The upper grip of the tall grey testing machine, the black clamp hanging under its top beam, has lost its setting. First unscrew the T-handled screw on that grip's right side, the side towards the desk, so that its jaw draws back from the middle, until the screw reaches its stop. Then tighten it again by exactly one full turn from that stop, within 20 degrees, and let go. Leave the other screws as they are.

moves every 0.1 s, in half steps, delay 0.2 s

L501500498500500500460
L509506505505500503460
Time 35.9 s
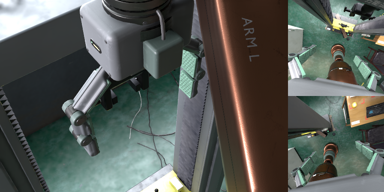C550 R607617418500600500581500558138e633584339 L499601323500600500581500558138e529577251

L519514515512500508460
L534528529521500516460
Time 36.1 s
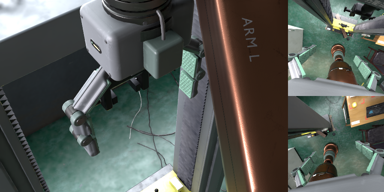C550 R607617418500600500581500558138e633584339 L499601323500600500581500558137e529577251

L549544545529500522460
L555554563536500526460e484482417
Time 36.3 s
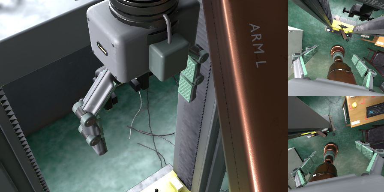C550 R607617418500600500581500558138e633584339 L500602325498600503581500558123e529576248

L554558578540500527460e472498436
L548556590543502527460e472506458
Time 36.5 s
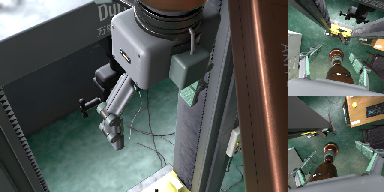C550 R607617418500600500581500558138e633584339 L504606329491599511581501558105e528574242

L540554597541502526460e483506480
L531550602539502525460
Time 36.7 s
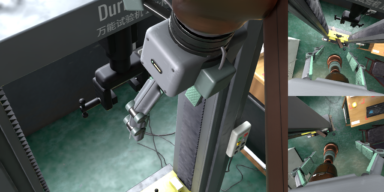C550 R607617418500600500581500558138e633584339 L508610335483596521581501559087e527573237

R501498498 L525546603537502524460
L517544606535502523460
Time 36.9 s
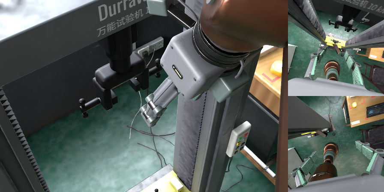C550 R607617418500600500581500558138e633585339 L511615343476592531581501559068e525573235

L509544608534502522460
L504542610530500520460e521502547
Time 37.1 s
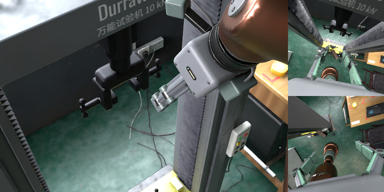C550 R607617418500600500581500558138e633585339 L513618351470587540581501558050e525573235

L499542610530500520463e525504556
L499536606527502516500e524506558
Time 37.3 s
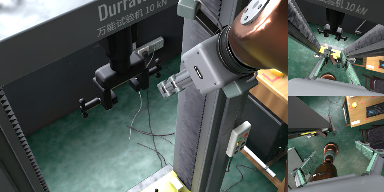C550 R607617418500600500581500558138e633584339 L513622359465581547581501558032e526574238

L498532596526502516500
L495524579520502513500
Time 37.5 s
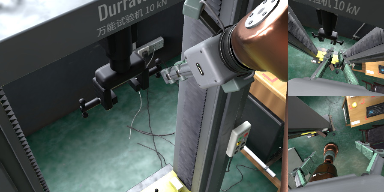C550 R607617418500600500581500558138e633584339 L513625368461575553581501559014e528574243

L493518562517502511500
L493514544512500508500
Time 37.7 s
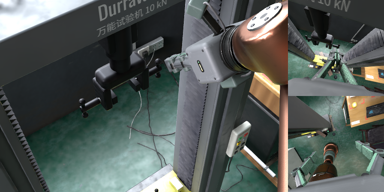C550 R607617418500600500581500558138e633584339 L513628376458570558581500558000e530574248

L495508527
hold
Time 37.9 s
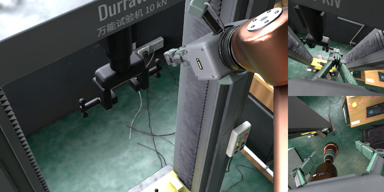C550 R607617418500600500581500558138e633584339 L513629381457567561581500558000e531575251

L500500504
hold
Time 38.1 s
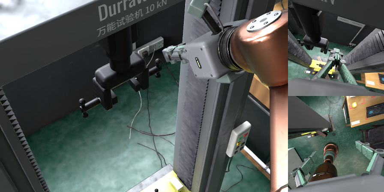C550 R607617418500600500581500558138e633584339 L512630383455565562581500558000e532576253

hold
L494506508
L485514519500502500500
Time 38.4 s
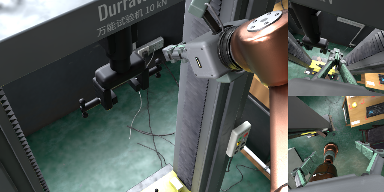C550 R607617418500600500581500558138e633584339 L512630383455565562581500558000e532576254

L472530542e492524537
L459542558e491536552
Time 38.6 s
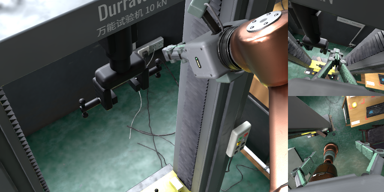C550 R607617418500600500581500558138e633584339 L512630384455565562581500558000e532577254

L460544556502502501500e493536553
L469536542
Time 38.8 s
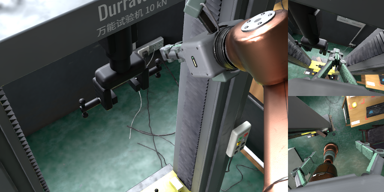C550 R607617418500600500581500558138e633584339 L510632386456565562582500558000e531578256

L491522513
L508514488
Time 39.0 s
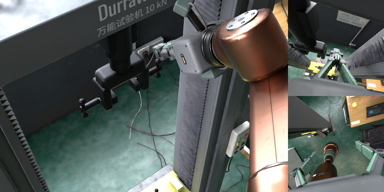C550 R607617418500600500581500558138e633584339 L507636391456565562582500558000e530581261

L521518468
L525526461e487490473
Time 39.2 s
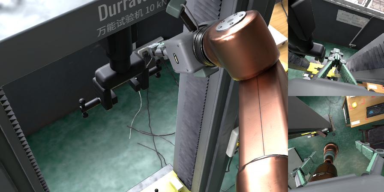C550 R607617418500600500581500558138e633584339 L505638394456564563582500557000e530583263

L525540461e474500475
L523548465e473506482
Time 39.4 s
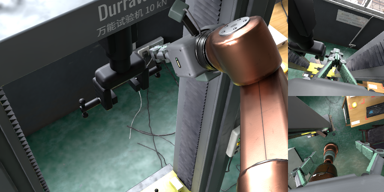C550 R607617418500600500581500558138e633584339 L506639392456564563582500557000e530582262

L520552470
L517554475
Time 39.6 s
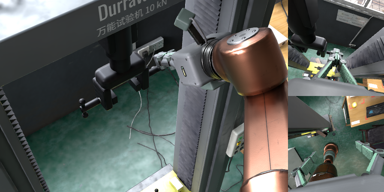C550 R608617418500600500581500558138e633584339 L508641389456563563582500557000e528582259

L507552490
L494542508
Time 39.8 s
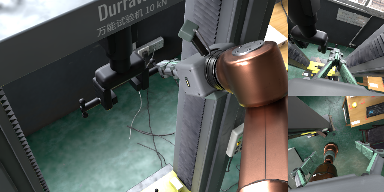C550 R607617418500600500581500558138e633584339 L510645386456563563582500557000e526582258

L486530518
L485520519
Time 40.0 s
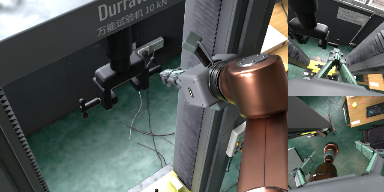C550 R607617418500600500581500558138e633584339 L511650385456564563582500557000e525583258

L489510512
L495504506
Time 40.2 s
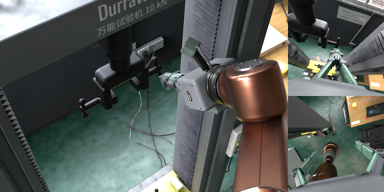C550 R607617418500600500581500558138e633584339 L510652386456564563582500557000e524584260

hold
hold
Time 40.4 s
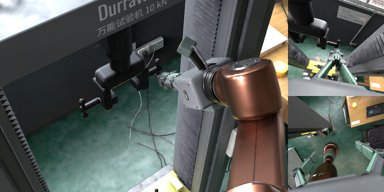C550 R607617418500600500581500558138e633584339 L510653387456564563582500557000e524585260

hold
L502502496
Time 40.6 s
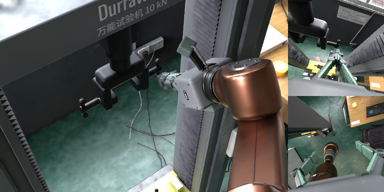C550 R608617417500600500581500558138e633584339 L510653387456564563582500557000e524586261

L505496491
L510478485e508484484
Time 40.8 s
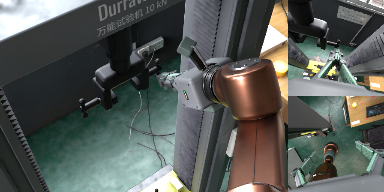C550 R607617417500600500581500558138e633584339 L510653387456564563582500557000e524585261

L510456485e513478480
L502444496e515480488
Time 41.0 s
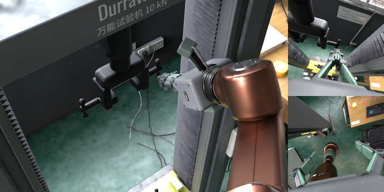C550 R607617418500600500581500558138e633584339 L510654387456564563582500557000e524585260

L492446512
L483452525
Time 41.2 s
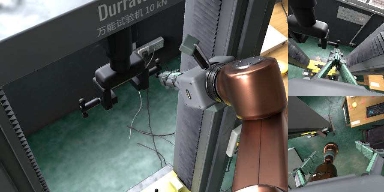C550 R607617418500600500581500558138e633584339 L511650385456564563582500557000e525584259

L479460532
L474470538
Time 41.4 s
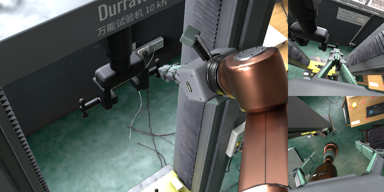C550 R608617417500600500581500558138e633584339 L510645386456564563582500557000e526582258

L472484542500500500500
L474506536
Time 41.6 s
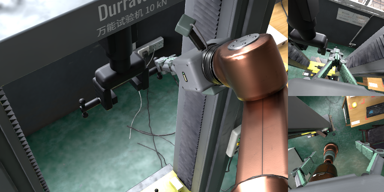C550 R607617418500600500581500558138e633584339 L508642389456564563582500557000e526583259

L478522529
hold
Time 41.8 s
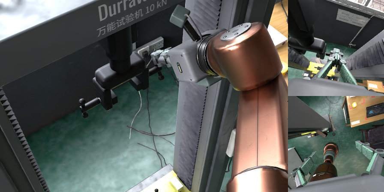C550 R607617418500600500581500558138e633584339 L506641392456564563582500557000e526584262

L495508506
L504490493e506490492
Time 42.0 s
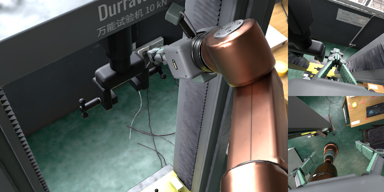C550 R607617418500600500581500558138e633584339 L505643394456565563582500557000e526586264

L516478479e509480478
L531476458e509468462
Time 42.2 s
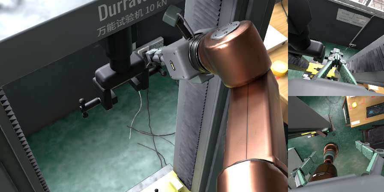C550 R607617418500600500581500558138e633584339 L504644395456565563582500557000e526587265

L542484441e506464449
L540500440
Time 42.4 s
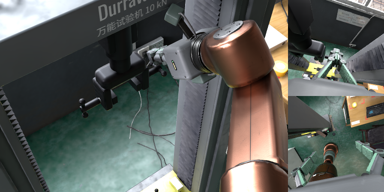C550 R607617418500600500581500558138e633584339 L505642394456564563582500557000e526586264

L532516447
L527538456
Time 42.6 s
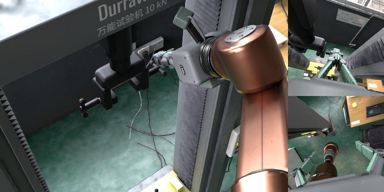C550 R607617418500600500581500558138e633584339 L509641389456564563582500557000e527583260

L526552462
L516556477
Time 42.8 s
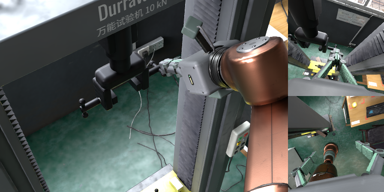C550 R607617418500600500581500558138e633584339 L511642384456564563582500557000e527581257

L504550497e494510511
L488542514
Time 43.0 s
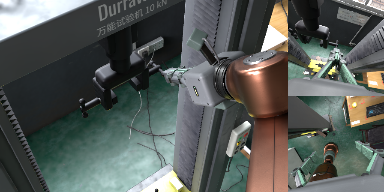C550 R607617418500600500581500558138e633584339 L513646382456564563582500557000e526581255

L484532523
L488510519
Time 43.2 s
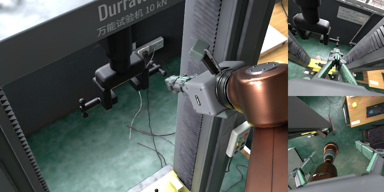C550 R607617418500600500581500558138e633584339 L514650381456564563582500557000e525581255

L495486509
L495462509
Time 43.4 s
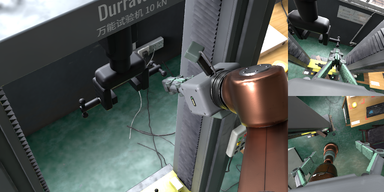C550 R607617418500600500581500558138e633584339 L512653383456564563582500557000e525583257

L492450512
L484448521
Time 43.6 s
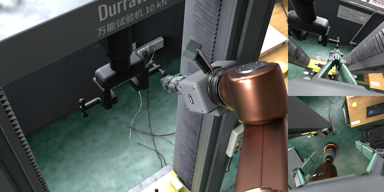C550 R607617418500600500581500558138e633584339 L512652384456564563582500557000e525583258

L478452529e512498511
L475458535
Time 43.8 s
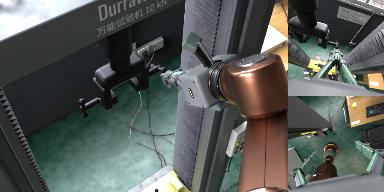C550 R607617417500600500581500558138e633584339 L511648385456564563582500557000e525583258

L474460536
L474476538
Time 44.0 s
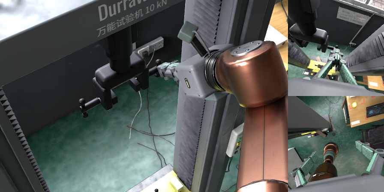C550 R607617418500600500581500558138e633584339 L509645387456565562582500557000e526583259

L474504538
L477520531
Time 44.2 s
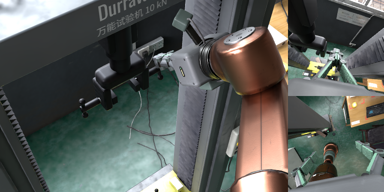C550 R607617418500600500581500558138e633584339 L507641390456565563582500557000e527583260

L484524521
L494510508
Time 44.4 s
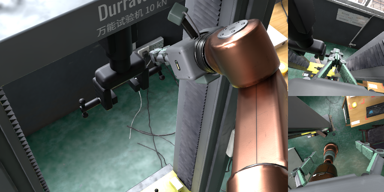C550 R608617417500600500581500558138e633584339 L505641393456565563582500557000e527585263

L500494496
L515482476e507480479
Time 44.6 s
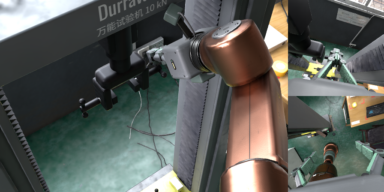C550 R607617418500600500581500558138e633584339 L504643395456565563582500557000e526587265

L528478458e508468463
L539482446e509464453
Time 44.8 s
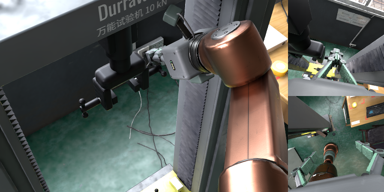C550 R607617418500600500581500558138e633584339 L504643395456564563582500557000e526587265

L542492441e504466453
L537514447e500476462
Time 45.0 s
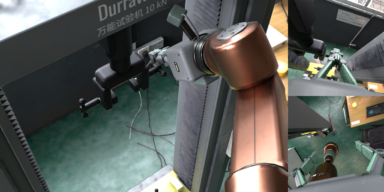C550 R607617418500600500581500558138e633584339 L506641392456564563582500557000e527585262

L530536455e496486473
L524550463e495494484
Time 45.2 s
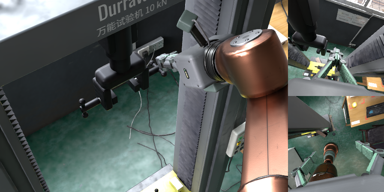C550 R607617418500600500581500558138e633584339 L510641387456564563582500557000e527582258

L519554472
L506550492
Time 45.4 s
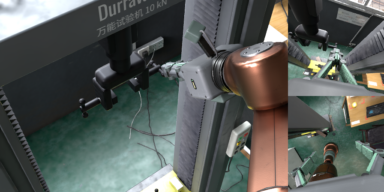C550 R607617418500600500581500558138e633584339 L512643383456564563582500557000e527580256

L492544512
L484534521
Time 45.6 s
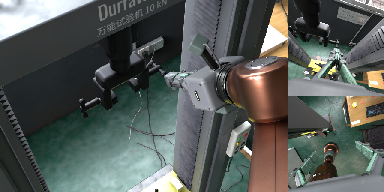C550 R607617418500600500581500558138e633584339 L514648381456564563582500557000e527580255

L485518519
L492490512
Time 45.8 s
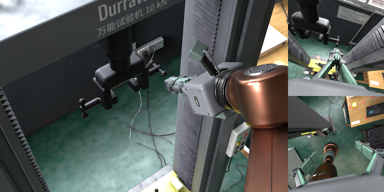C550 R607617418500600500581500558138e633584339 L513651382456564563582500557000e526581256

L494464508
L493452510
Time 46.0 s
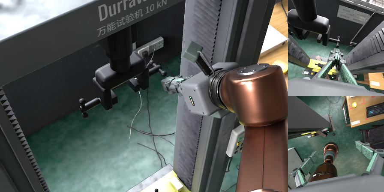C550 R607617418500600500581500558138e633584339 L512653384456564563582500557000e525583258

L489454517e512494502
L485466519
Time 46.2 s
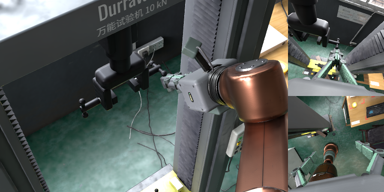C550 R607617418500600500581500558138e633584339 L511651384456565563582500557000e525583258

L489478517
hold
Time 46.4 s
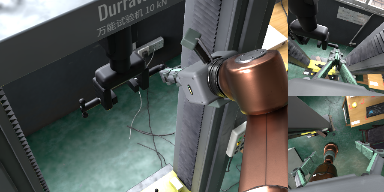C550 R607617417500600500581500558138e633584339 L511647385456565563582500557000e526582258

hold
hold
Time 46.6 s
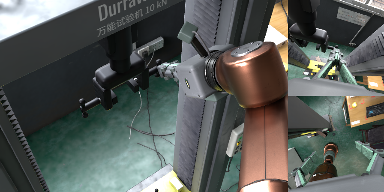C550 R607617418500600500581500558138e633584339 L510645387456565563582500557000e527582258

L500494500
hold
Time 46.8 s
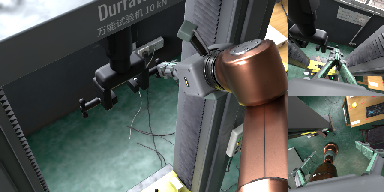C550 R607617418500600500581500558138e633584339 L510645387456565562582500557000e527582259

hold
L503502495
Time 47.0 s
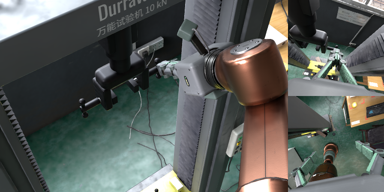C550 R607617418500600500581500558138e633584339 L510645387456564563582500557000e527582259

L506500488500500500540
L515488476500500500540
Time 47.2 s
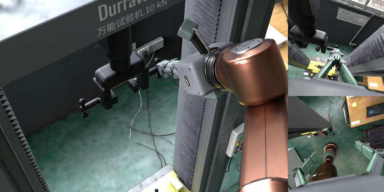C550 R607617418500600500581500558138e633584339 L510644387456564563582500557000e527582259

L523470465500500500540
L531452458500500500540
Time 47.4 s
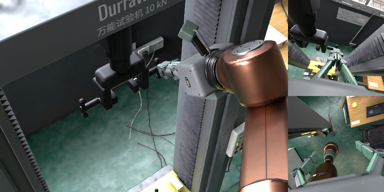C550 R607617418500600500581500558138e633584339 L510645386456564563582500557003e527582258

L534438452500500500540e516466452
L536432449500500500540e520464449
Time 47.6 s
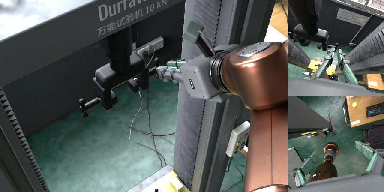C550 R607617418500600500581500558138e633584339 L512642384456564563582500557019e527581256

L535430450500500500540
L526448462498500499540
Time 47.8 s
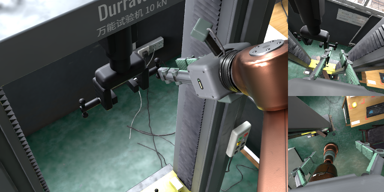C550 R607617418500600500581500558138e633584339 L515637380456564563582500557037e528578252

L516468477498500499540
L506486489498500499540
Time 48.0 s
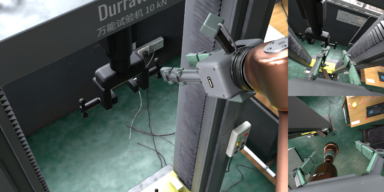C550 R607617418500600500581500558138e633584339 L517632376456564563582500557055e529575248

L502496496500500500540
L500498500500500500540
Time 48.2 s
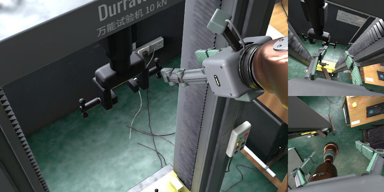C550 R607617418500600500581500558138e633584339 L519629374456564563582500557073e530574245

L501500498500500500540
L501498498500500500540
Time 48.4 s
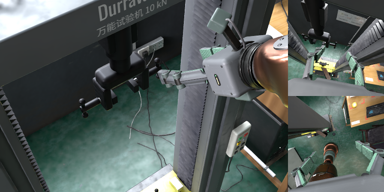C550 R607617418500600500581500558138e633584339 L519629374456564563582500557091e530574245

L501500498500500500534
R500500500 L500500500
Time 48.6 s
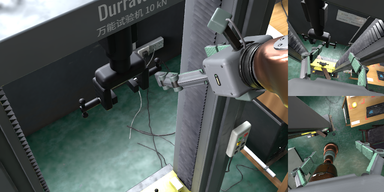C550 R607617418500600500581500558138e633584339 L519629374456564563582500557109e530574245

hold
hold
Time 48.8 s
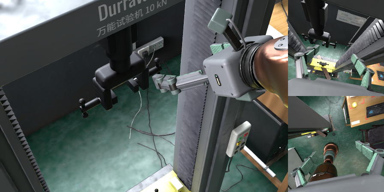C550 R607617418500600500581500558138e633584339 L519629374456564563582500557126e530574245

hold
hold
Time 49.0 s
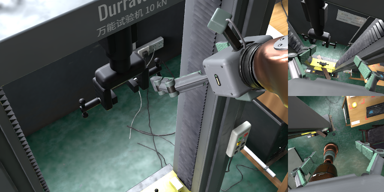C550 R607617418500600500581500558138e633584339 L519629374456564563582500557138e530574245

hold
hold
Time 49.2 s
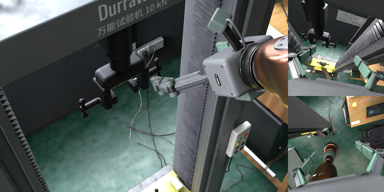C550 R607617418500600500581500558138e633584339 L519629374456564563582500557138e530574245

hold
hold
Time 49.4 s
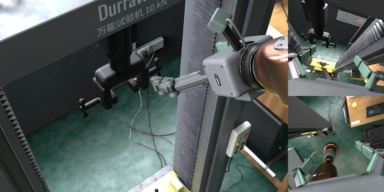C550 R607617418500600500581500558138e633584339 L519629374456564563582500557138e530574245

hold
hold
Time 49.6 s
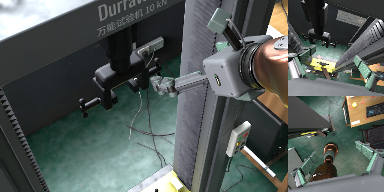C550 R607617418500600500581500558138e633584339 L519629374456564563582500557138e530574245

hold
hold
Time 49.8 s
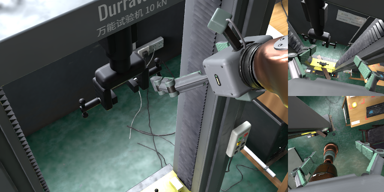C550 R607617418500600500581500558138e633584339 L519629374456564563582500557138e530574245

done
